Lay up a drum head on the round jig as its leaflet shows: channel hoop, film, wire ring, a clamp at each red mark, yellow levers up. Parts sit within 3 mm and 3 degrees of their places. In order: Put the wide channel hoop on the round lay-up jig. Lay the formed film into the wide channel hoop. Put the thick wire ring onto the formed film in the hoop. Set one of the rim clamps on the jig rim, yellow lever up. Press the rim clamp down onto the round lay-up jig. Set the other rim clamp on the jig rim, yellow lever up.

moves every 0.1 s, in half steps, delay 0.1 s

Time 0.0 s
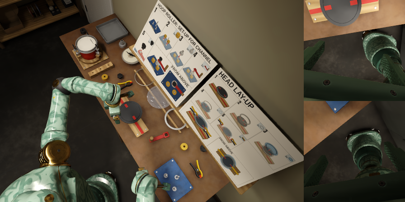C565 R505739254500600500521500402110e505682182 L468740342500600501521501402110e405715361

hold
R498494500 L498494498
R498482498e494480499 L498482498e498484498
R498466498e487460498 L498468498e498470498
R498452498e484446499 L498452498e498456498
R496446499e482444502 L498444498e502452498
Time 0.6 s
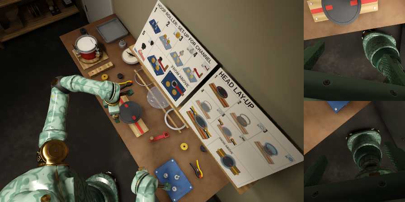C565 R505734254500600500521500402110e504677181 L468735342500600501521501402110e405712361

R500442500e482442500 L500440500e500446498
R502446500e485446499 L500446500e500448498
R500450498e488450500 L500450500e500452498
R498452498e490452500 L500452500e500456498
R500452500e490452500 L500450498e502456498
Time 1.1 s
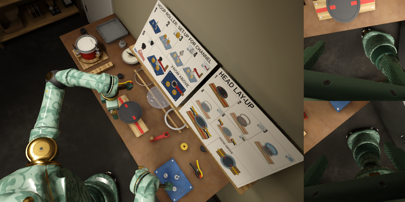C565 R505720254500600500521500402110e500663182 L468721342500600501521501402110e405698360

R500452500e490452502 L500450498e500454498
R500454500e490452502 L502452500e500454498
R500462500e492456502 L502462500e498454498
R500476500e496468501 L500476500e494462499
R502490500 Le494480499
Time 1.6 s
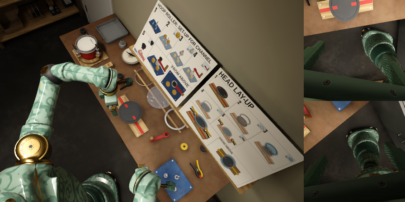C565 R505709254500600500521500402110e497651182 L468710342500600501521501402110e405686360

hold
hold
hold
hold
R498498498
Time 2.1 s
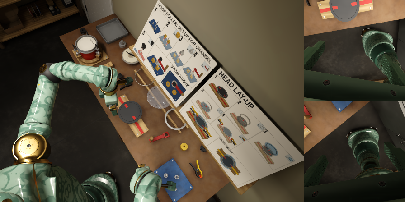C565 R506708254500600500521500402110e497649182 L468710342500600501521501402110e404684360

B501505504
B504513509
B506522515
B508530522
B510538528
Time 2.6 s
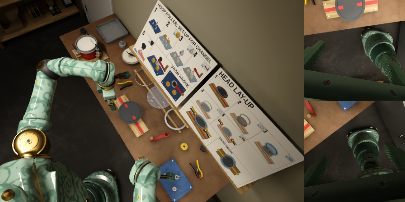C565 R505708263500600501524501403110e498649189 L465709350500600501524501403110e401684364

B512544532
B513550536
B515555540
B515558542
B515559543
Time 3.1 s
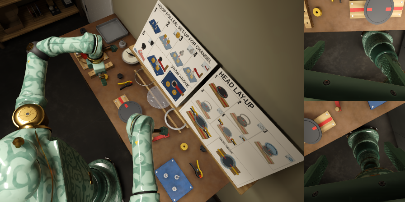C565 R499708301500600500536500407110e502649224 L449709382500600501536501407110e385684387

B515560543
B515558542
L500498498 B514556540
B514552537
B513546533
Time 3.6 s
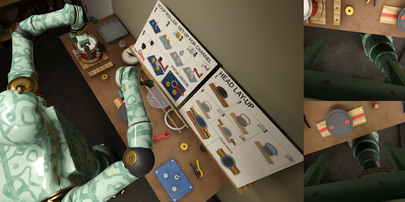C565 R486708345500600500550500413110e500649270 L424709417500600501550501413110e360684413

B511540529
B509533524
B506524517
B504515511
B502507505
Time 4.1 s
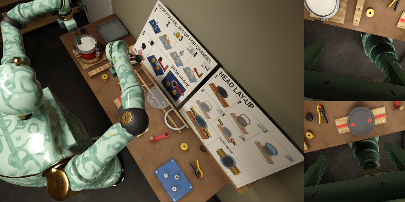C565 R475708369500600500557500418110e496649298 L407710436500600500557500418110e342684427

hold
hold
hold
hold
R498504498499504506500 L519518492496494493497
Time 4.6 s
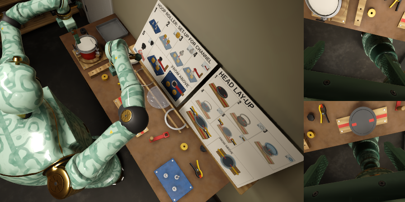C565 R475708370500600500558500418110e495649301 L406709437500600501558501418110e341684428

R498508492497512515496 L543536481491488486491
R499516486495522527500 L564554473485484477500
R497522484493534538496 L575564468482480471494
R493530483491544549500 L581570465481478469500
R490532482489550557496 L585570464481478469494
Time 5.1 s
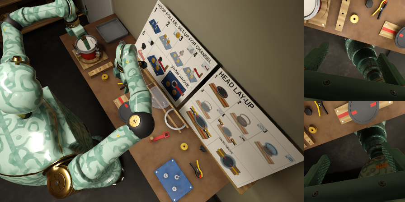C565 R474712368478597498540508409102e500655299 L420722431517598491566482428095e341687428

R491534484488552560500 L585568466481478467500
R493532487488552560496 L585568466481478467495
R492532489485552558500 L583568467481478467500
R494530491485554558496 L581568467481476467494
R495530495485554558500 L581566467481476467500
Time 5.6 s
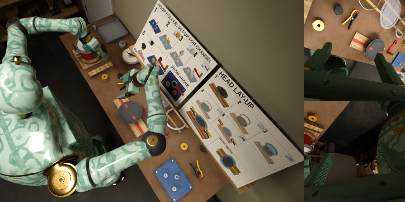C565 R472720364433573510490504401090e512677288 L442740423544588481570453446078e344694429

R499528496485554558495 L583566467481476467494
R504530497485554558500 L583568467481476467500
R506530499483554558496 L581568467481478467494
R508530500483554557500e496578431 L580566470481478467500
R513532502483554557496e490572429 L578564472480476469496
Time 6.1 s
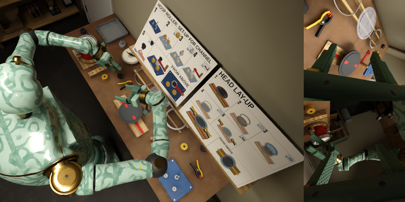C565 R473728364416536540450473418081e516701272 L463758415570568479562427470066e352709428

R515534501483556557500 L572558473482478471500
R516534501482556555496 L563552477485480475500
R520534500481556555500 L547540482490484480500
R527536503481554555496 L533528489493490487500
R534540505479552555500 L517514494496494493500
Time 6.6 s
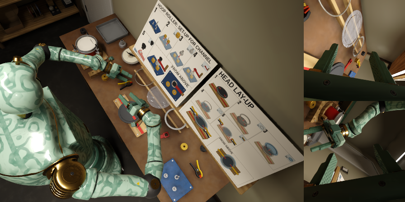C565 R478737365434507575441432455069e511719254 L479772409586549484548413490062e361729420

R542540508477550558496 L506506499497496496497
R548542507475550558500 L500502500500498498497
R550544504475550558496 L500498500500500500497
R552546504473552557500
R553546501472552555496
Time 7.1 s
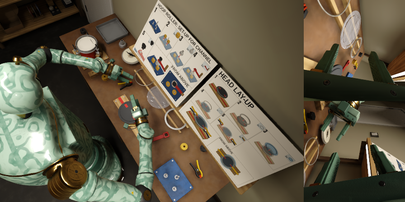C565 R490748366472502596474404495061e503731244 L481773408587547485546412492059e362732418

R555546497472552555500
R552550496472552555496
R552552494472552555500
R551552492472552553495
R553552489470552553500
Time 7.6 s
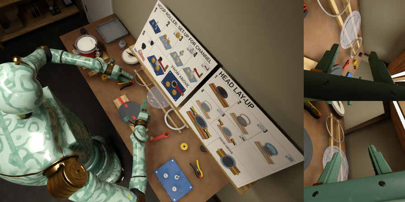C565 R504762365511524597528406520048e496738240 L480773408587547485546412492059e362732418

R551552488470550555496e489518525
R550552486471550557500
R545554483471550557496
R545552481471548557500
R542554477469546557496
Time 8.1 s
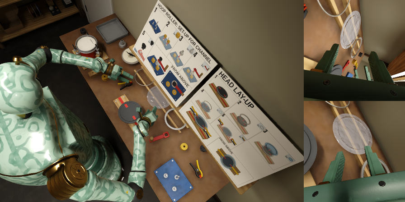C565 R517776361529558576578439517040e494741246 L481773408587547485546412492059e362732418

R540550478469546559500
R536548474471544559497
R530542476474540554500
R522534477477532546500
R515522485482524534500
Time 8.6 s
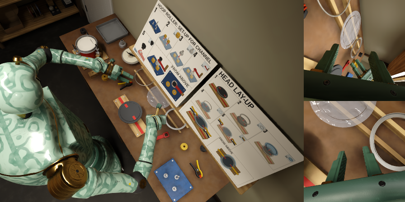C565 R526789355515586549599487491033e497739258 L481773408587547485546412492059e362732418

R510512490490514520500
R503506495496506509500
R502502498498502502500
hold
hold
hold
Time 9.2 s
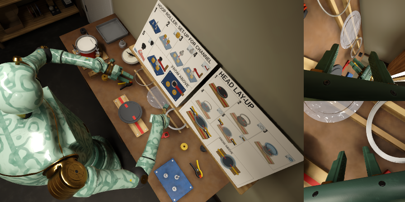C565 R528792353507591542598500483033e499738263 L481773408587547485546412492059e362732418

hold
R517504511
R533508522
R542512528
R542512528
R533514522
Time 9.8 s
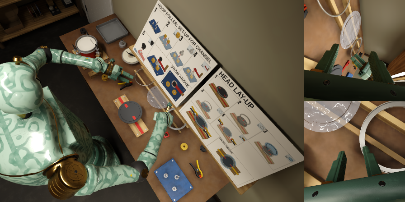C565 R535794358507591542599500483033e499736269 L481773409587547485546412492059e362732418

R521516514
R509520506
R502520502
hold
R500504498
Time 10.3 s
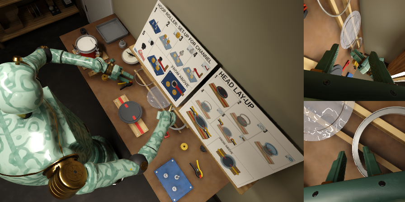C565 R539798361507591542598500483033e498735277 L481773408587547485546412492059e362732418

hold
hold
R500498500500500500467
hold
hold
hold
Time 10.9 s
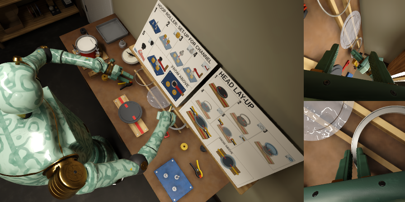C565 R539799360507591542598500483010e498735277 L481773408587547485546412492059e362732418

hold
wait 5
R486476501
R470452504
R444440503
R418442506
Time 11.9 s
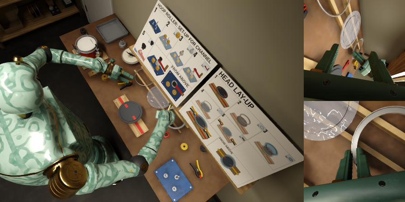C565 R536794361508591542598500482009e499735274 L481773409587547485546412492059e362732418

R400450508
R393460507
R387474509
R385488509
R382496510
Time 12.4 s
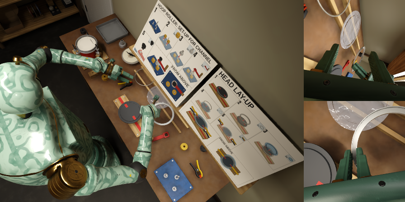C565 R512783362508591542598500482009e497739268 L481773408587547485546412492059e362732418

R382498510
R382500510
R387500509
R395500507
R407498507
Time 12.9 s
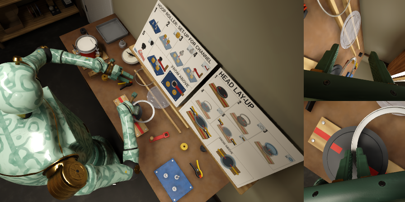C565 R482782365507591541598500483009e488745272 L481773408587547485546412492059e362732418

R427498505
R448500504
R472500502
hold
hold
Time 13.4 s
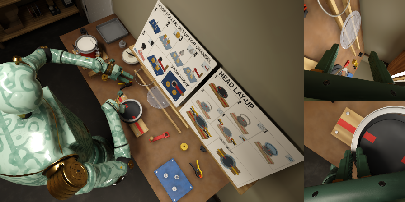C565 R465782366507591541598500483009e481749276 L480773408587547485546412492059e362732418

hold
hold
R502510498
R503520495
R501524496
R500520498
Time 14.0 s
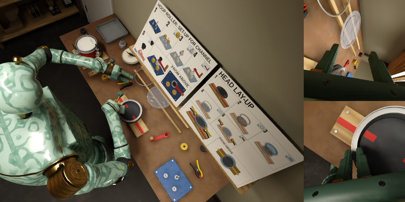C565 R465785365507591541599500483009e481750275 L480773409587547485546412492059e362732418

R500512498
R500504498500500498510
hold
hold
hold
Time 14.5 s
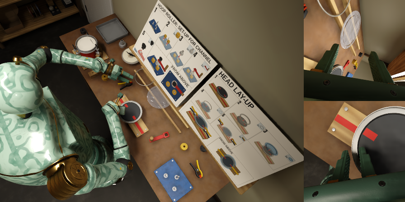C565 R465787365508591541598499483019e480750274 L481773408587547485546412492059e362732418

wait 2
R502474500 L522518496500504500500
R507452494500498500517e519486504 L545538491500508500500
R524440477500490502500 L569556486500512500500
R544444454498480500530 L578564484502514500500
R557444439498474500500 L580564484502516502500
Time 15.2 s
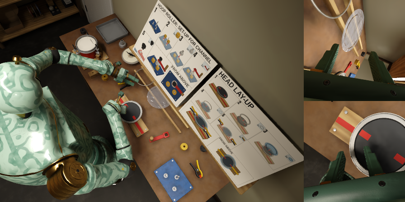C565 R468778362505591542599500487051e484748274 L491782406586547479545412489059e372733418

R560448435496472501518 L570558484502514502500
R560450433496470501500 L554546487500510500500
R562450434496470501518 L537534492500506500500
R562450434496470501500 L520518496
R560450435496470501513
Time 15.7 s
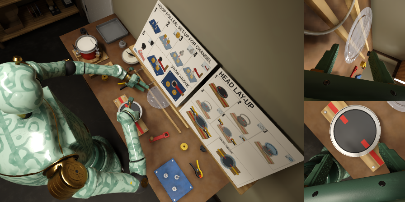C565 R484765345495592539599499513090e499737258 L506793403583547470544411484059e393742406

R553456440496474501500
R547462448498478500507e519464453 L498500500500500500500
R537470460498484500500e511476465
R527478470498488500500
R513488485
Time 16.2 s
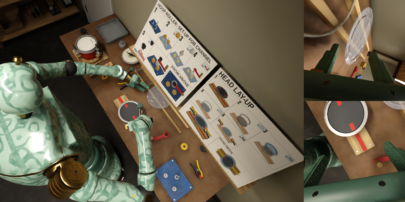C565 R496755332488593536595500532110e506727244 L506794403583547470544412484059e394742405

hold
R500500500
hold
L502500498
L513504491
L523508485
L525508485
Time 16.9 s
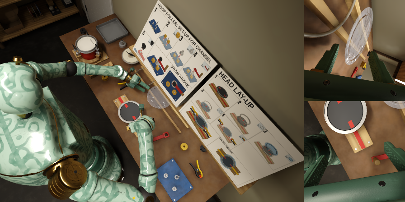C565 R497754331487593535594500534110e507725243 L507794402583547470544412484059e395742404

R500500500500498500500 L522506487
L521502492
L519498492
L511498496
R500498498
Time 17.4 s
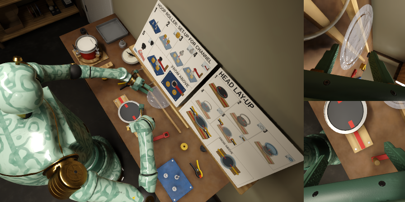C565 R497754331487593535594500535110e507725243 L513796399583547470544411484059e402743400

hold
L500498500500500500460
L500500500500500500460
L500500500500500500474
hold
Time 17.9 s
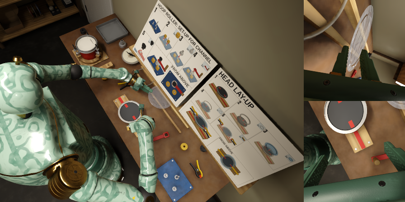C565 R497754331487593535594500535110e507725243 L514796399583547470544412484019e403742400

L498498500500500498500
L500494500496500489500
L500492500491500477500
L502494502490500469500
L502496500489500467500
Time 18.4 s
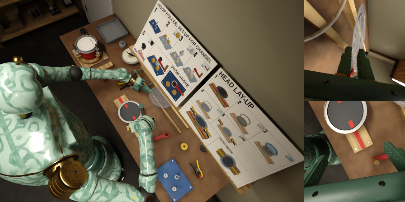C565 R497754331487593535594500535110e507725243 L514795399586539468537408487012e402745397

L502498498491500477500
hold
hold
hold
L500498500500500500487
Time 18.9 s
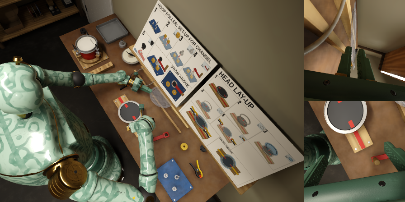C565 R497754331487593535594500535110e507725243 L514794399591523466522403492012e407747390

L500498500
hold
hold
hold
hold
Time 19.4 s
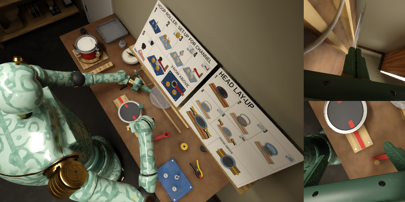C565 R497754331487593535594500535110e507725243 L514794399591523466521403493000e407747390

hold
hold
L491474498498500490500
L478448492494500481500
L447444478491500477500
L419456463492500479500
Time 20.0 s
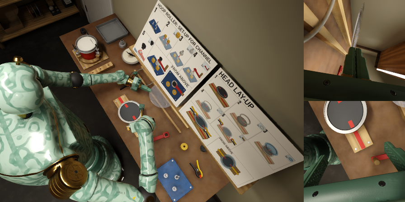C565 R497754331487593535594500535110e507725243 L512789398593516466515401495000e402749390

L405472452494500483500e381538479
L403484444496500489500
L404494438496502493500
L406500437499502494500
L407504435499502494500
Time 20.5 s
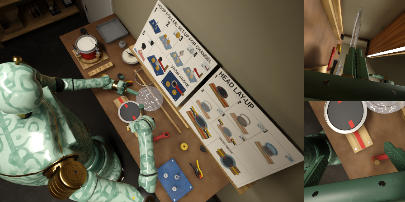C565 R497754331487593535594500535110e507725243 L490783387594504466504400499000e373758384

L409504435
L416502439
L427502450499500496500
L443502461e449492468
L459502470
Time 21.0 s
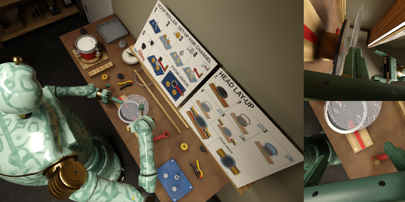C565 R497754331487593535594500535110e507725243 L468784371594501466501400499000e351758372

L478502484
hold
hold
L499510496
L499520494
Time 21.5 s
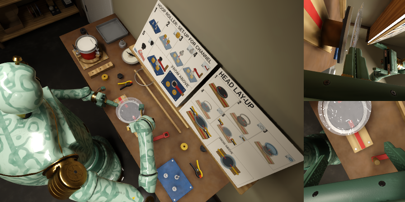C565 R497754331487593535594500535110e507725243 L463784368594500466500400500000e346757369

L499522494
L502518498
L500512500
L500506500500500500516
hold
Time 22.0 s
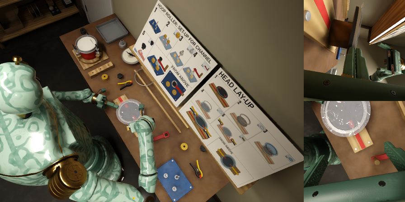C565 R497754331487593535594500535110e507725243 L463789367594500466500400500000e348759367

hold
hold
hold
hold
L475494509
L455486517
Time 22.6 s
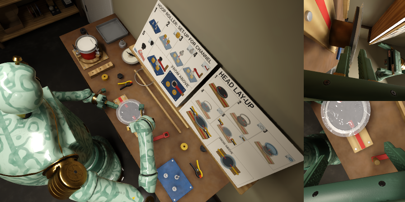C565 R497754331487593535594500535110e507725243 L462789367594500466500400500016e348759367

L458462525509502502500
L481444526520504506500
L513464532539508512500
L538498537553512518503
L551516543561512520500
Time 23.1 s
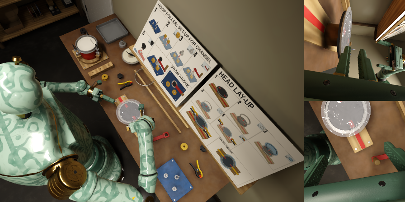C565 R497754331487593535594500534110e507725243 L458781374592514464506402480016e339752378

L550520545563512520500
L548518547563514518500
L547518550561518520500
L549520549562520522500
L549522551560524525503
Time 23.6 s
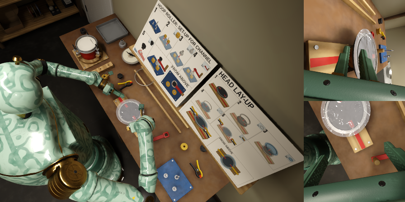C565 R497754331487593535594500535110e507725243 L471787386582549469515430430019e354743405

L549522549556530525500
L549518549553534528500
L546518548551536529500
L544516546549536529500
L539514543544532526500
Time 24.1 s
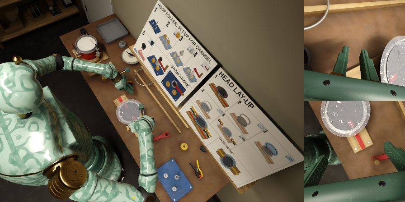C565 R497754331487593535594500535110e507725243 L484792399559578479502473404022e377739412

L535512540539528523500
L527510531530522518500
L521504522521516514500
L510502510512508508500
hold
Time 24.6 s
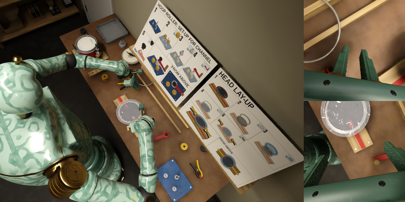C565 R497754331487593535594500535110e507725243 L491794408542591492483499401022e396734412

hold
hold
hold
L515502511
L529506525
L539508531
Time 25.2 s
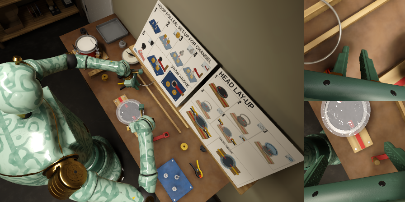C565 R497754331487593535594500535110e507725243 L492795408541591493483500401022e398734412

L537510529
L527512521502500498500
L517514513502500498497
L507518507
L503518504
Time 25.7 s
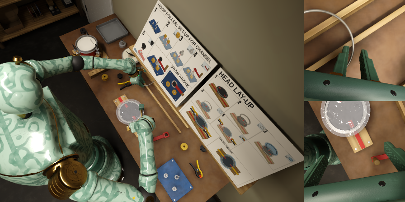C565 R497754331487593535594500535110e507725243 L500798415542591492483500402019e407732408

hold
hold
hold
L500500498500500500481
hold
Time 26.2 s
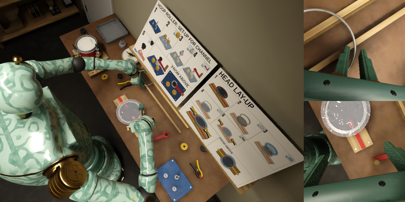C565 R497754331487593535594500535110e507725243 L500801415542591492483500402019e408733406

L500500500
hold
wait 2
L496476489
L491450473
L483434446
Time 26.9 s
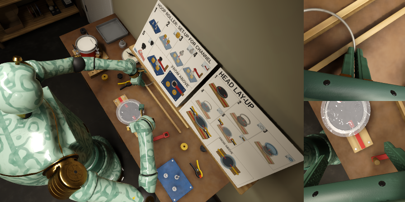C565 R497754331487593535594500535110e507725243 L500799414542591492483500402004e408732407

L476432423
L472440404
L469450398
L468466390
L465480389498502502500
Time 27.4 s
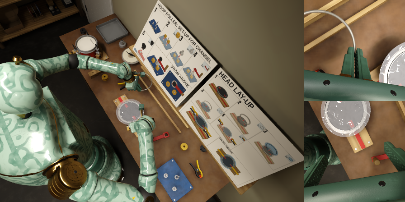C565 R497754331487593535594500535110e507725243 L495784395542590493483501401004e400733411

L467492386
L465498387
L466500384
L465500387
L469500396
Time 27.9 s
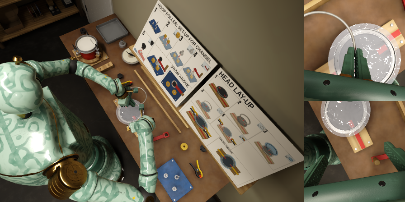C565 R497754331487593535594500535110e507725243 L486781367542591493483500402004e400738406

L472500410
L480500431
L484500450
L491498473
hold
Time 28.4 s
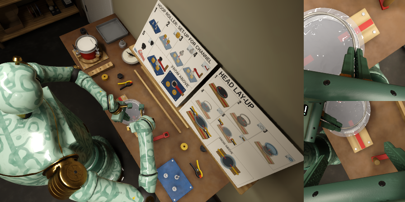C565 R497754331487593535594500535110e507725243 L480782346542591493483500402003e403744396

L500500500
hold
hold
hold
L500506500505500497500
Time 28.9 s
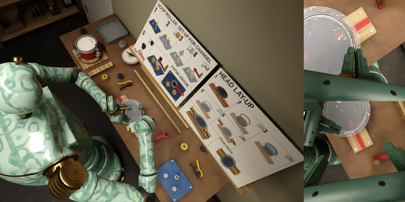C565 R497754331487593535594500535110e507725243 L480782344542591493483500402003e404744396

L500512500513500495500
L500516498513500495500
L500516498509500496500
L500518498
L500518498502500500500
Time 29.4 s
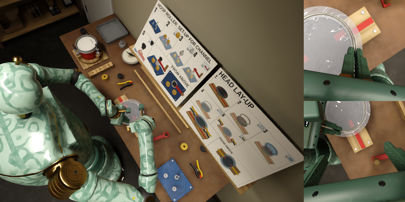C565 R497754331487593535594500535110e507725243 L480785344545589500482509402003e404746394

hold
L500504500500500500510
hold
L498500500
hold
hold
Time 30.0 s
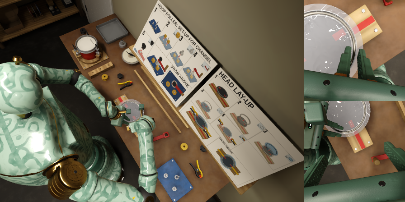C565 R497754331487593535594500535110e507725243 L480787344545590500483509402014e403746393

hold
L498474502
L498452511500498502507
L490448541499490504500
L484460573495482505506
L478468592493476507500
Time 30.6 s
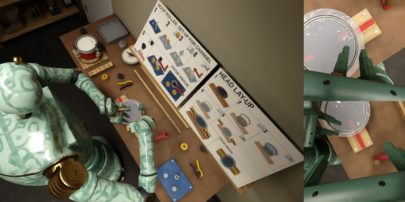C565 R497754331487593535594500535110e507725243 L479780348543590501485509401021e404745395

L476474601494476509507
L476480601496474509500
L476488603496474509506
L476500603495474507500
L476514603495474507506
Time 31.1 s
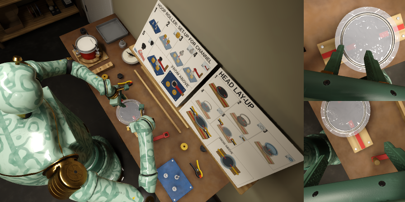C565 R497754331487593535594500535110e507725243 L473774373537593505507503400040e394739408

L475532599495474507500
L476542595497474507506
L478550592497474507500
L479550588497474507505
L481546579499476506500
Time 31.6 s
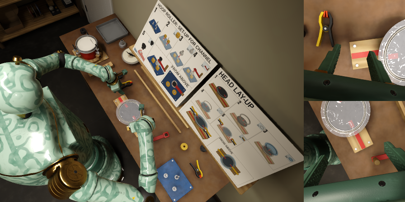C565 R497754331487593535594500535110e507725243 L467782398529595509529500404052e382736415

L483540567499480504500
L486530554499486504500
L490520539498490502500
L494510520
L497504507502498500503
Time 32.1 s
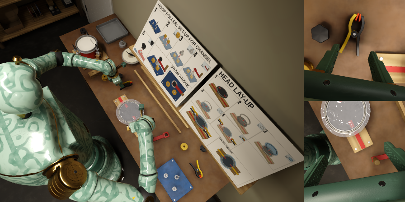C565 R497754331487593535594500535110e507725243 L463792414523597511544499410057e378735416

hold
hold
hold
hold
L491514494498502502500
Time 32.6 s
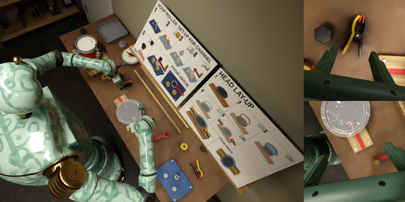C565 R497754331487593535594500535110e507725243 L463792415523597512545500411060e378735416

L481530487496506503500
L479538488496506503500
L484534493498506502500
L493530495
L500526498
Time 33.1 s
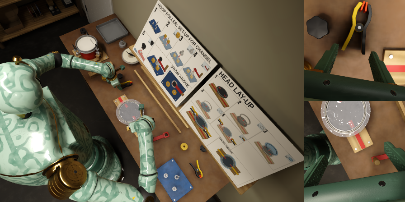C565 R497754331487593535594500535110e507725243 L459800413521597509541499409060e376737415

L504524501
L505522503
L502514502
hold
hold
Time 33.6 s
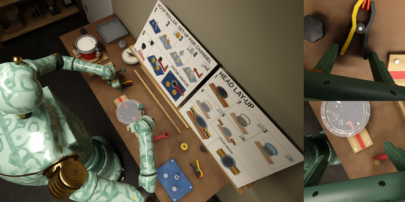C565 R497754331487593535594500535110e507725243 L460805413521597509541499409060e377739413

L500498500500500500460
L500498500500500500460
L500498500500500500460
L500498498500500500490
L498500498500500500490
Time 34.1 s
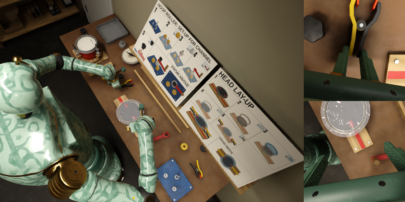C565 R497754331487593535594500535110e507725243 L460805413521597509541499409021e377739413

L500500500500500500490
L500500500500500500491
L500500500500500500491
L498500500500500500491
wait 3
L500470498
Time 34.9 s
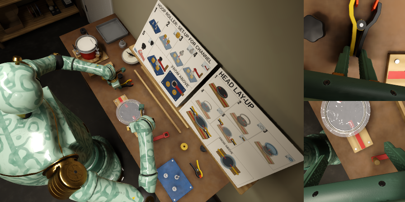C565 R497754331487593535594500535110e507725243 L460805413521597509541500409018e377739413

L500444498502502498500
L500432498514516489500
L497444495527532480500
L494464491538542474500
L494482489541546471500
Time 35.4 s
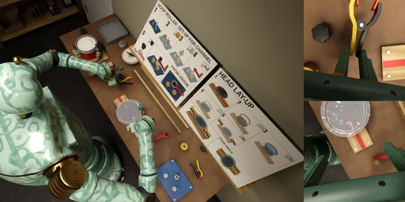C565 R497754331487593535594500535110e507725243 L459793412532593517527508404018e372735416

L496490489545548469500
L495490487545548469500
L493490485547546470500
L493490485549544472500
L493490485554540473500
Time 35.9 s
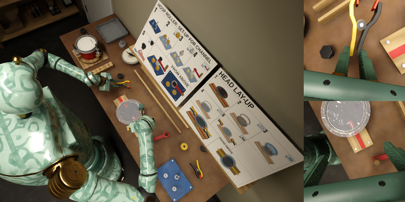C565 R497754331487593535594500535110e507725243 L458790409564571531494545411018e358734415

L491488486558534474500
L491490486560528476500e471514477
L489490488564522475500e479518476
L489488488567520476500
L489486486565518477500
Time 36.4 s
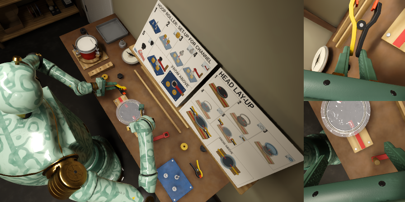C565 R497754331487593535594500535110e507725243 L456787406585535539487586450018e349736411

L491486486561516477500
L491488486553516481500
L493490487542512485500
L494494491530510488500
L497496495
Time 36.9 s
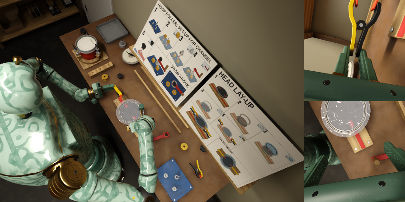C565 R497754331487593535594500535110e507725243 L454784402593503536498600495018e348740406

hold
hold
L500500500502500500500
hold
L500498500500500500500
hold
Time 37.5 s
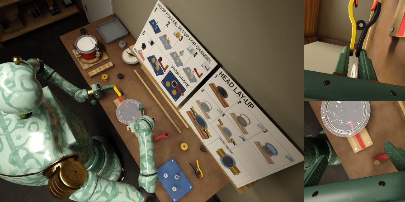C565 R497754331487593535594500535110e507725243 L454784402594500534500600500018e348741405

hold
L505512495500498500500
L512522487
L517528482500498500500
L516524480500498500500
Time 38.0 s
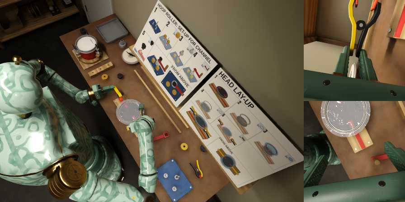C565 R497754331487593535594500535110e507725243 L455787401594500535500600500018e350743404

L516516478
L514508477
L514504479
L512500479
L508498488
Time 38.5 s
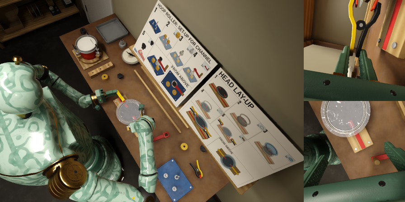C565 R497754331487593535594500535110e507725243 L459790396593500536500600500018e354748399

hold
hold
hold
L500500500500500500510
hold
hold
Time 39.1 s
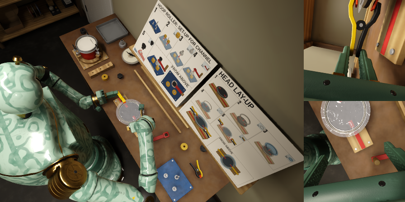C565 R497754331487593535594500535110e507725243 L460790394593500536500600500028e354749398

hold
L500498498500500500508
hold
hold
hold
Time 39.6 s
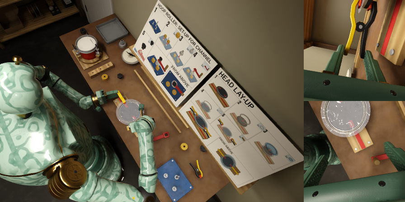C565 R497754331487593535594500535110e507725243 L460790394593500536500600500039e355749398

L498500500500500500515
hold
hold
hold
hold
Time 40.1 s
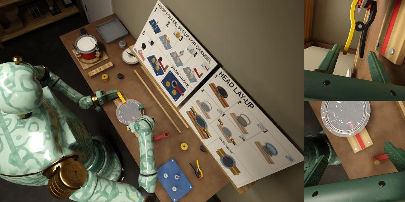C565 R497754331487593535594500535110e507725243 L460790394593500536500600500054e354749398

hold
L502500502502500500490
L502500502500500500460e507498505
L502500502500500500460
L500498500500500500490
L500498500500500500491
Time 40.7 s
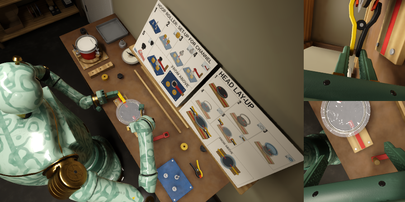C565 R497754331487593535594500535110e507725243 L460791394593500536500600500018e355748399

L500498500500500500491
L500500500500500500491
hold
hold
L500498498
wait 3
L496500499500496498500
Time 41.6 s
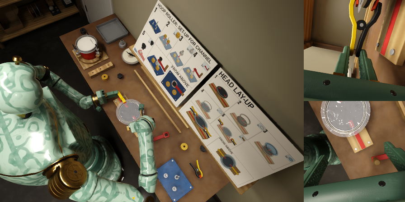C565 R497754331487593535594500535110e507725243 L460790394593500536500600500018e355748399

L493500497500492500500
hold
L498498498500498500511
hold
hold
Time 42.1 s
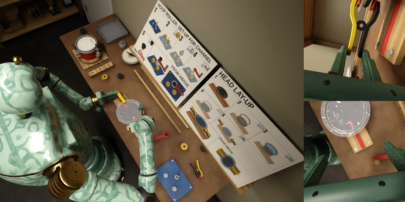C565 R497754331487593535594500535110e507725243 L460790394592500539500600500032e355749397

hold
L500500500500500500507
hold
L500500500500500500515
hold
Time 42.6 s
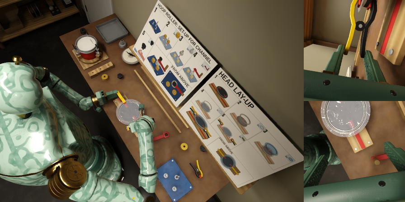C565 R497754331487593535594500535110e507725243 L460791394592500539500600500052e355749397

hold
hold
L473498487
L449490478
L442458477
L457422480502502500500
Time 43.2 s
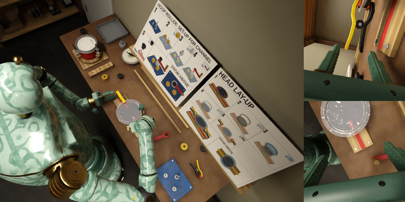C565 R497754331487593535594500535110e507725243 L453789391592501539499600500053e351748397

L479408476516512499500
L500418469530522498504
L520440465543534499500e514466548
L533462461551542500500e531468551
L537478460557546499500
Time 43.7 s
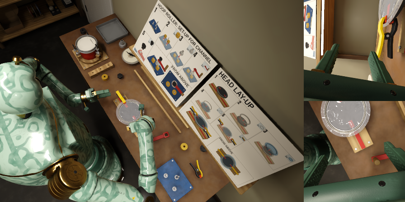C565 R497754331487593535594500535110e507725243 L451770384598494521501597522057e344739406

L536482458557548501504
L536482458557546499500
L534482458558546494500
L534482458557546488500
L532482459554546483504
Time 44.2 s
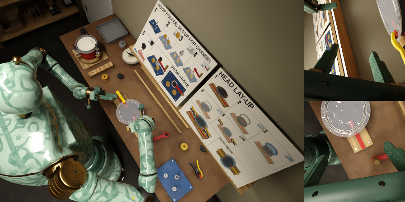C565 R497754331487593535594500535110e507725243 L461765373597492478521574564061e354732416

L532480459552546477500
L531480461549544472500
L531482461547546468500
L529482461546546466503
L528484466543542469500
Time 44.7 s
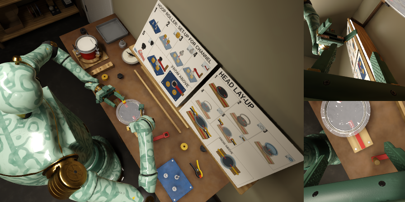C565 R497754331487593535594500535110e507725243 L469760362578490438561533572069e371725423

L523488471538536474500
L518490476529528480500
L511492483522520485500e548472505
L507496493513510491500
hold
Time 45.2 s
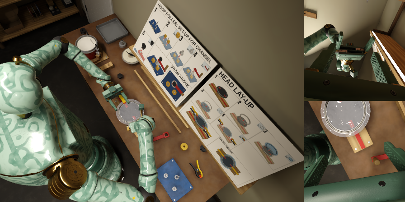C565 R497754331487593535594500535110e507725243 L474758356558496418582501558068e388718425

hold
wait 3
B500495500
B501486500
B501475500
B501466500
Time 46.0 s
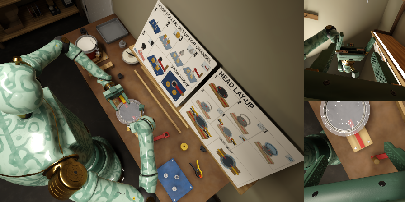C565 R498754330487593535594500535110e508725241 L475758355557496418582500557068e391717424

B501457500
B502451500
B502446500
B502444500
B502443500
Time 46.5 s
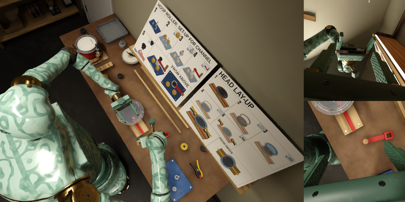C565 R512754311487593535594500534110e522725223 L489758336557496418582500557068e404717406

B502445500
B502449500
B501455499
B501463499
B501472500
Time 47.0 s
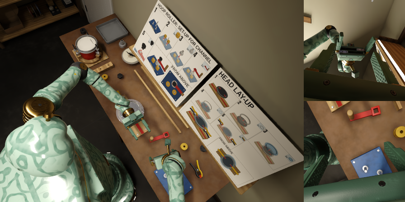C565 R529754289487593535594500534110e538725201 L505758314557497418582500557068e420717384

B501482500
L496500503
hold
hold
hold
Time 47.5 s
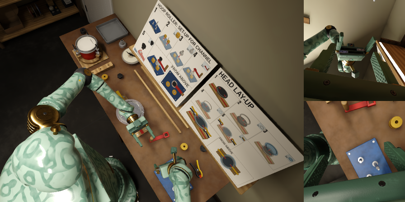C565 R533754283487593535594500534110e543725194 L510758308557496418582500557068e425717377

hold
R512478489502500502491
R525456483504500501471
R547442472507498503500
R563448467509498504494
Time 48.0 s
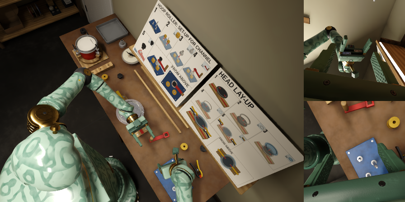C565 R536750281487592537594500534081e544722192 L510758308557496418582500557068e425717377

R578486470509498504500
R579532478509500502496
R575568487509500502500e475538489
R568582492507500503495e474546501
R564588495507498503500
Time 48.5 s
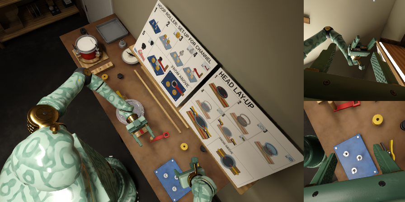C565 R554750275483588543593500536071e542721185 L510758308557496418582500557068e425717378

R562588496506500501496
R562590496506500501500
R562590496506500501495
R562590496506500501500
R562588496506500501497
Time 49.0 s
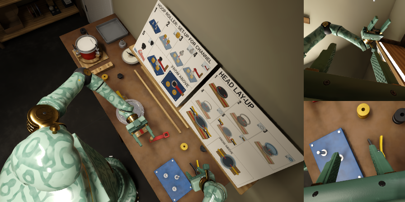C565 R571772274480585549593501537057e538731191 L510758308557496418582500557068e425717378

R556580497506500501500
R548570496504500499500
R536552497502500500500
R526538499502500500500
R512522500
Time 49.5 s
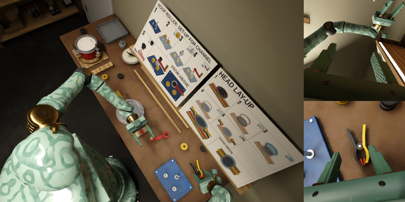C565 R585791273478582553593501538054e538734205 L510758308557496418582500557068e425717378

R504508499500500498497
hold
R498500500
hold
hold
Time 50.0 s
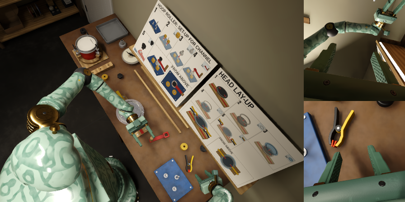C565 R587794273478582553593500538051e538733208 L510758308557496418582500557068e425717378

hold
R486500511491506498494
R471500526485512495482
R455500540478516492500
R448500543474518493491
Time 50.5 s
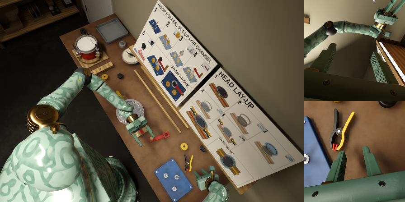C565 R583794277483586548595500532033e537735206 L510758308557496418582500557068e425717377

R450500543476518493500
R455502538478516494496
R465500530483512495500
R474498522487510497500
R486498511
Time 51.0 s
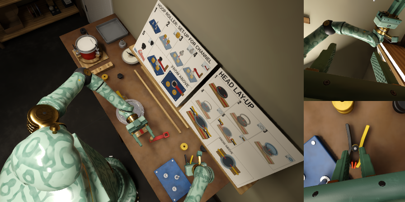C565 R572795286494594532598500519020e535737208 L510758308557496418582500557068e425717378

hold
hold
hold
hold
R496506519498500500500
R491514537498502500500
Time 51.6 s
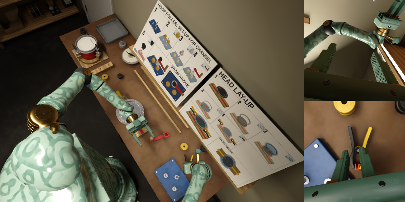C565 R571795287495595531599500517020e535737209 L510758308557496418582500557068e425717377

R490518543
R491520537500502498500
R495520526500502498500
R495522515
R498522509
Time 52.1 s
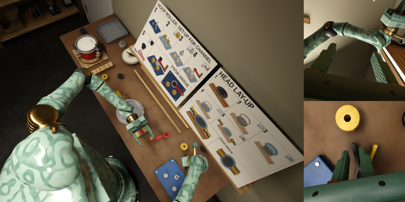C565 R569800296495595530599500515020e534738219 L510758308557496418582500557068e425717378

R497522507
R498514502
hold
hold
hold
R500500500500500500480
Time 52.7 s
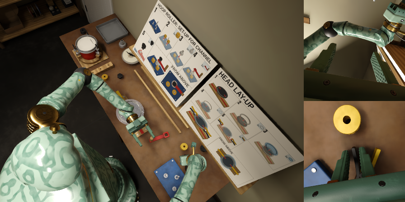C565 R569804298495595530599500515020e532739221 L510758308557496418582500557068e425717378

hold
hold
hold
hold
hold
R500480500
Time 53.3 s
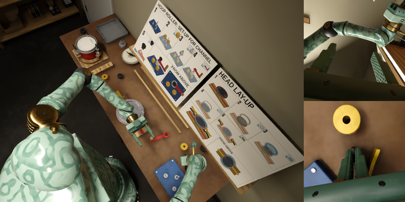C565 R569804298495595530599500515006e532739221 L510758308557496418582500557068e425717378

R500464500
R496456503500504500500
R491460508500510500500
R478474523500526500500
R464490536500540500500
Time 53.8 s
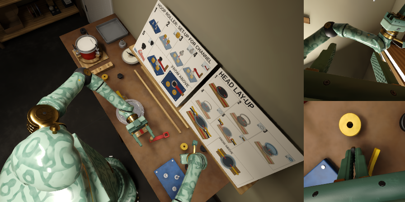C565 R568795299497595530600500510006e534738219 L510758308557496418582500557068e425717377

R456498544500548500500
R454498546500550500500
R454498546500550500500
R454500544500552498500
R454498544500552498500
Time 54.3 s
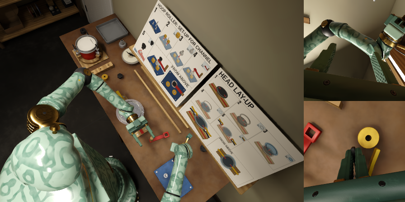C565 R556795310510595529594500467006e529741225 L510758308557496418582500557068e425717377

R453500542500550500500
R462516532500540500500
R474532522500528500500
R486540511500514500500
R495536503
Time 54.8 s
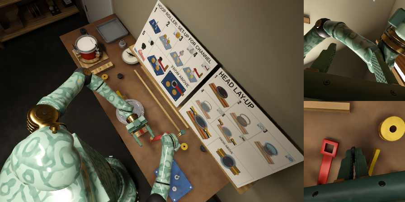C565 R547799319519595523577500436006e520745235 L510758308557496418582500557068e425717378

R500522498
R500508500500502500516
R500500500
hold
hold
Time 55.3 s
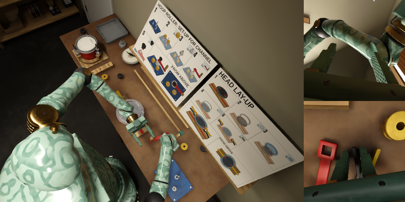C565 R547804319519595523576500435022e518745237 L510758308557496418582500557068e425717378

R500496498
R496478493
R491460487498502502514
R485456478490512512500
R483464469480524520513
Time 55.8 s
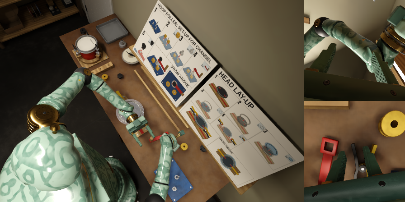C565 R546798317519596522575500434036e519746235 L510758308557496418582500557068e425717378

R483474469477528525500
R486482472478526525506
R489486478482520520500
R493490483484516513500
R494494491
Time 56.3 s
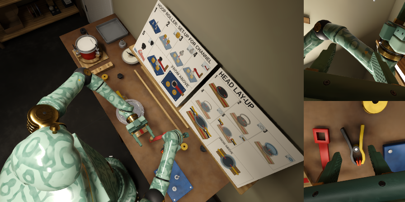C565 R543793310502600503560501420052e518744240 L510758308557496418582500557068e425717377

R497498496496504503500
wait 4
R500500498
hold
hold
hold
R498522498500500498500
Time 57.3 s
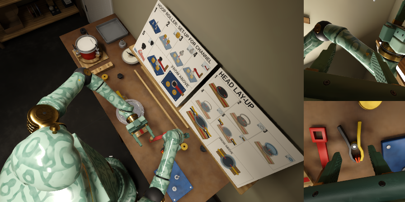C565 R542792309500600500557500418052e517743242 L510758308557496418582500557068e425717378

R497542496497500495500
R497546496
R498536498499500496500
R500532498
R500530498
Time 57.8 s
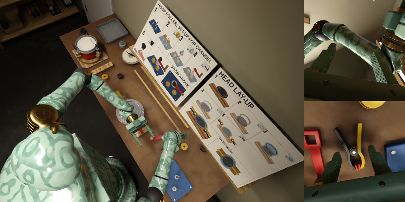C565 R542801309503600498557497418052e516744242 L510758308557496418582500557068e425717378

R500518500
hold
hold
R500498500500500500460
R500500498500502500460
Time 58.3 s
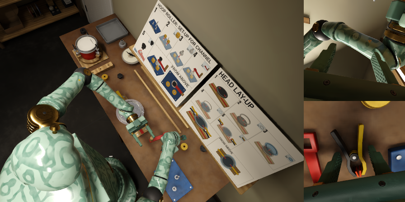C565 R542805309503600498557497418052e516744242 L510758308557496418582500557068e425717378

R500500500500500500460
R500500498500500500490
R500500500500500500490
R500500500500500500490
hold
hold
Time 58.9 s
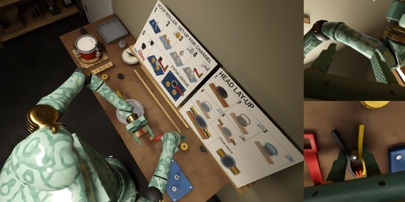C565 R542805309503600498557497418031e516744242 L510758308557496418582500557068e425717377

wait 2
R500472498
R498446498502502502500
R489428498509514513500
R478426494515528525500
R472438491521538534500
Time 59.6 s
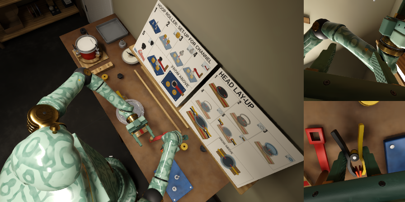C565 R541794309498600503552504414031e516745240 L510758308557496418582500557068e425717378

R469454490526544540500
R467462490527546543500
R465462491530548545500
R467460490530548545500
R467460490528546545500
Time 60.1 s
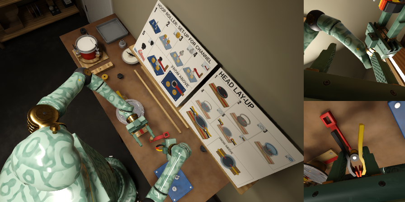C565 R533782306470590533508537407031e512751231 L510758308557496418582500557068e425717378

R469458490524542550500
R467456490523538552500
R469454488520534557500
R469456488517528562500
R469454486515524564500
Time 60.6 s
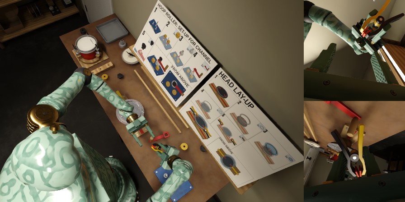C565 R525771303451562562457545422031e504757219 L510758308557496418582500557068e425717378

R471454486514520567500
R473454485514520567500e467512476
R473454487513518565500e458514482
R475458487512516559500e456514482
R479464488511514553500e458510484
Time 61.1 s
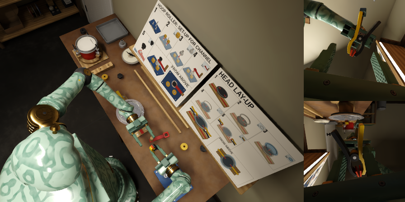C565 R518760300440521577425519436031e497760212 L510758308557496418582500557068e425717378

R486472491508512541500
R491478494506508529500
R495488497503504516500
R498496498501502506500
hold
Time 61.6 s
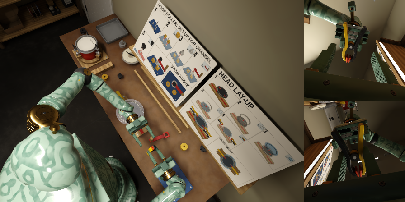C565 R515754298443500582418500443031e489762209 L510758308557496418582500557068e425717378

hold
L504514489505506503500
L508530480510510508500e544482495
L511536473512512510500e553482491
L513532473512512510500e547490489
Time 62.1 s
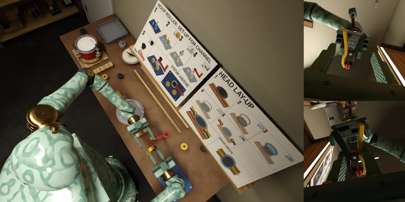C565 R515754298443500582418500443031e489762209 L511762305553502415585500553068e429716377

L512522471507510507500e536500485
L512512471505504503500
L514506471502502502500
L513504473
L509502482
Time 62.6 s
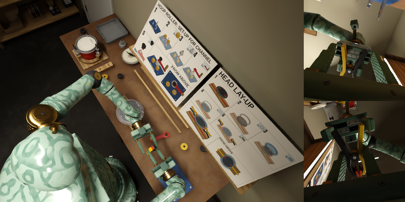C565 R515754298443500582418500443031e489762209 L515766298548508413588502548068e438716373

L503500493
hold
L498498500500500500485
hold
hold
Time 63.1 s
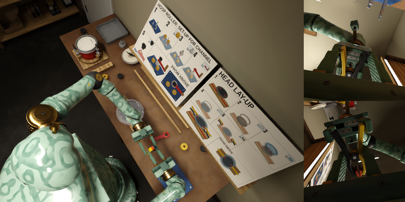C565 R515754298443500582418500443031e489762209 L515766296548508413588502548053e440716372

hold
L500500500500498500482
hold
hold
hold
L500502500500500500490
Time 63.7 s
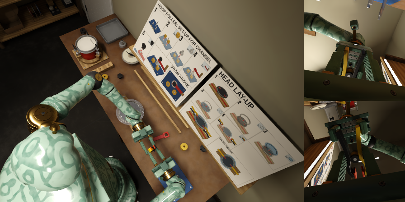C565 R515755298443501582418500443031e489762209 L516766296549508413587502549038e440717372

L500502500500502500490
L498504500500502502490
L498502500502500502490
L498502500502500502493
hold
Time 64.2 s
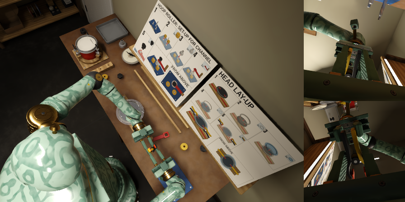C565 R515755298443501582418500443029e488762209 L516766296548508413587502549024e440716372

R500496500502500502490
L498506498500500500490
L498506498500500500490
L498506500500500502490
L498506500502500502490
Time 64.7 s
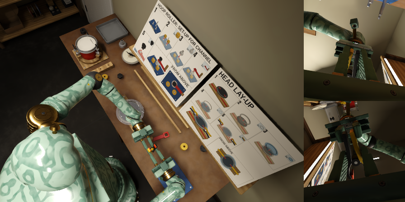C565 R515755298443501583417500443027e488762209 L516766296549507413587501549019e440717372

L498506500502502502490
hold
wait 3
R500500500500500500500
hold
hold
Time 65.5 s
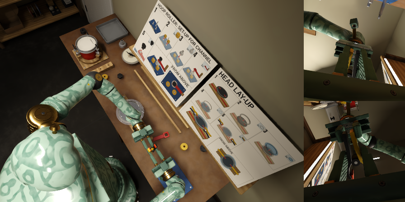C565 R515755298444501583417500444027e488762209 L516766296549507413587501549019e440717372

hold
R500500500500500500490
hold
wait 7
R500498500500500500534
hold
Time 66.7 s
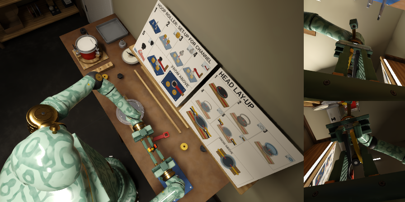C565 R515756298445501583417499445027e488762209 L516766297549508413587502549019e440717372

hold
hold
R502500491502498500500
R513494473502496502500
R527492454
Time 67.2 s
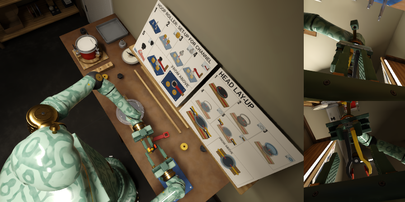C565 R516755297444501583417500444060e488762208 L515767296548508413588502548018e440716372

R542494436e530492457
R548494427e531488453
R550486427502500500500e537484450
R549476431e539482449
R543472440e536482456
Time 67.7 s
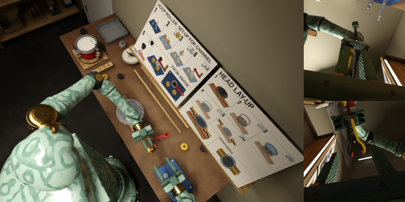C565 R527752280443500582418500443060e496760197 L516766296548508413588502548018e440716372

R533472450e529482463
R523478463e521486473
R516484476
R508492488
hold
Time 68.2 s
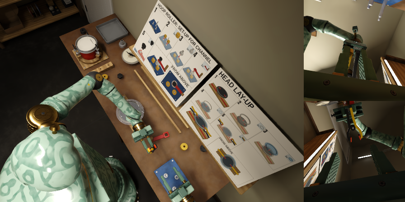C565 R534747270443500582418500443060e503756188 L515767296548508413588502548018e440716372

hold
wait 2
L501502504491488506500
R496500503500500500506 L500504510482474512500
R487502519495500497500 L499508516473462520500
R475506540491500494510 L498510521468456523500
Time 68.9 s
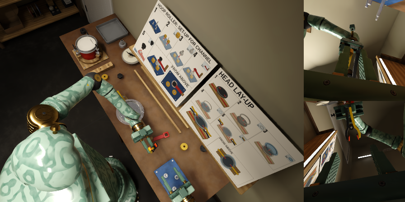C565 R534747270443500582418500443066e503756188 L516767297555505417583508555018e436720372

R463510560488502492500e483516538 L498512523464452524500
R456514574486502491511e477518549 L499514525464450524500
R451514581483502489500e476516554 L499514527464450526500
R450516584483502487511e480512553 L497516527462450526500
R449516582483502487500e481512555 L495516527462450522500
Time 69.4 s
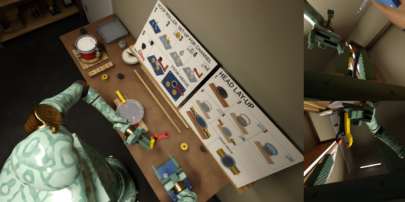C565 R525750286444513582417500444087e499759198 L516770303584499446549544575018e417735367

R451514579483502489508e481510557 L495516526461450518500
R455512572486502491500e482506553 L493514528458450513500
R464512562488502490503e487502546 L494514530456448505500
R473508546490502492500e491502535 L494514530455448499500
R480506533493502495500e491502526 L494516530454448493500
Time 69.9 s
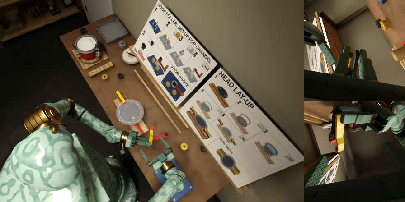C565 R513754306447529580417500445109e495761211 L515774311599500486509575565018e398752347

R489502517e495500513 L492514530455450489500
R497500505498500498500e499498506 L489514529456450486500
L489514527456450486500
R500500498500500500500 L489514527456452486500
L489514525459456488500
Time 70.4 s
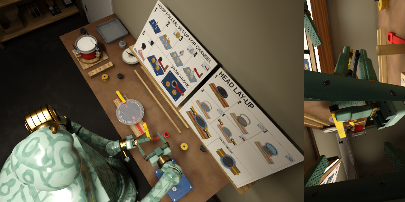C565 R510755310448533579416500445109e494761215 L512779318595494531496595531018e395760325

L490512520463462489500
L491510516472470491500
R500500500 L494506511480478494500
L497504507
hold
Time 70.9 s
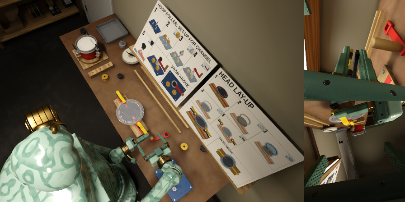C565 R510755310448533579416500445109e493761215 L510782323581499559500600501018e398762308

L500498500500498500500
hold
L500498498500500500500
L500500498500502500500
L497504496500508500500
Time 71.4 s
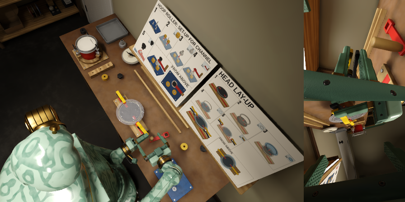C565 R510755310448532579416500445109e493761215 L509782323580500561500600500018e398762307

L494510493500514500500
L492516491500518500500
L491520494500516500500
L491524504500510500500
L491528514
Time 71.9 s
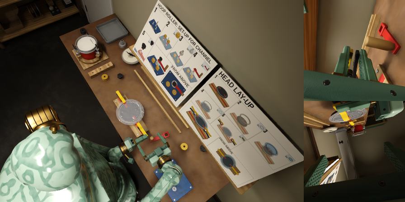C565 R510755310448533579416500445109e493761215 L508785322586500551500600500018e395762313

L492520520
L489512525
L489504525
L488500523
hold
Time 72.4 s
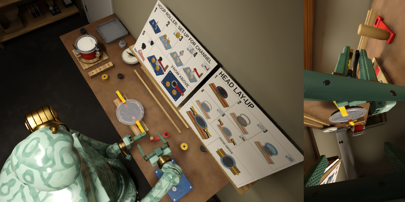C565 R510755310448533579416500445109e493761215 L506790327587500550500600500018e394761317

L497500505
hold
hold
L498498500500502500500
L498496502
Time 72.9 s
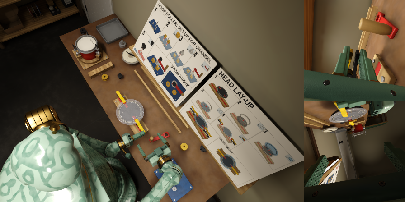C565 R510755310448533579416500445109e493761215 L505790329587500550500600500018e393761318

hold
L498498500500502500510
L498500500
hold
hold
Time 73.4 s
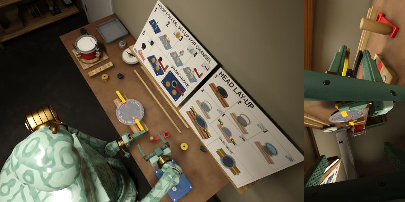C565 R510755310448533579416500445109e493761215 L504789329588500548500600500030e392760320

L500498500500500500508
hold
L500500500500500500515
hold
hold
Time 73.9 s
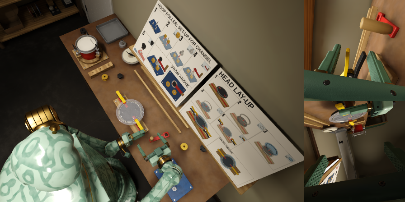C565 R510755310448533579416500445109e493761215 L504789329588500548500600499054e392760320

L500498498
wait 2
L500500500
L496500499
L477500488
L454494477
L443464471
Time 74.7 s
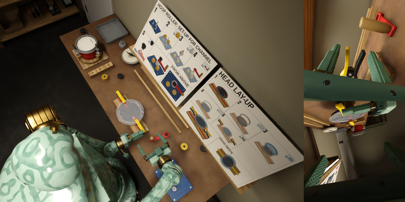C565 R511755310448532579416500445109e493761215 L501789328588500548500600499054e390760319

L445432481500498500518
L454418513
L459420547502500500534
L463424569
L465428577502500498514e454460564
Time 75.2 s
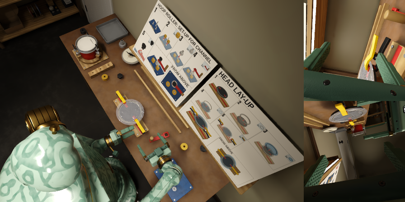C565 R510755310448532579416500445109e493761215 L489773330587501548499600500089e375754322

L468434572
L472442563500500498507
L479456547
L484468534
L491482518502498500500
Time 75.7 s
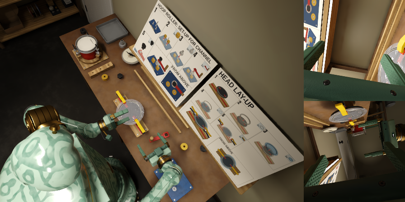C565 R510755310448533579416500445109e493761215 L481758346588501548500600499110e364744336

hold
hold
hold
hold
hold
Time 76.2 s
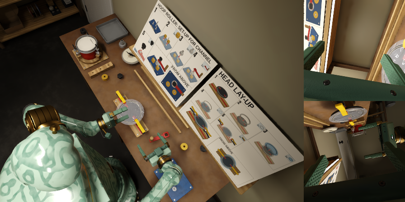C565 R510755310448533579416500445109e493761215 L481757348587500549500600500110e363742337

hold
hold
hold
hold
hold
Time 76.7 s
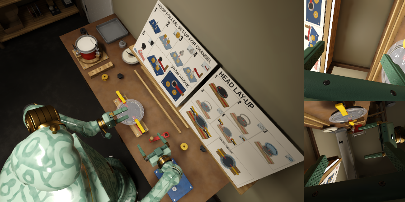C565 R510755310448533579416500445109e493761215 L481757348587500549500600500110e363742337

done
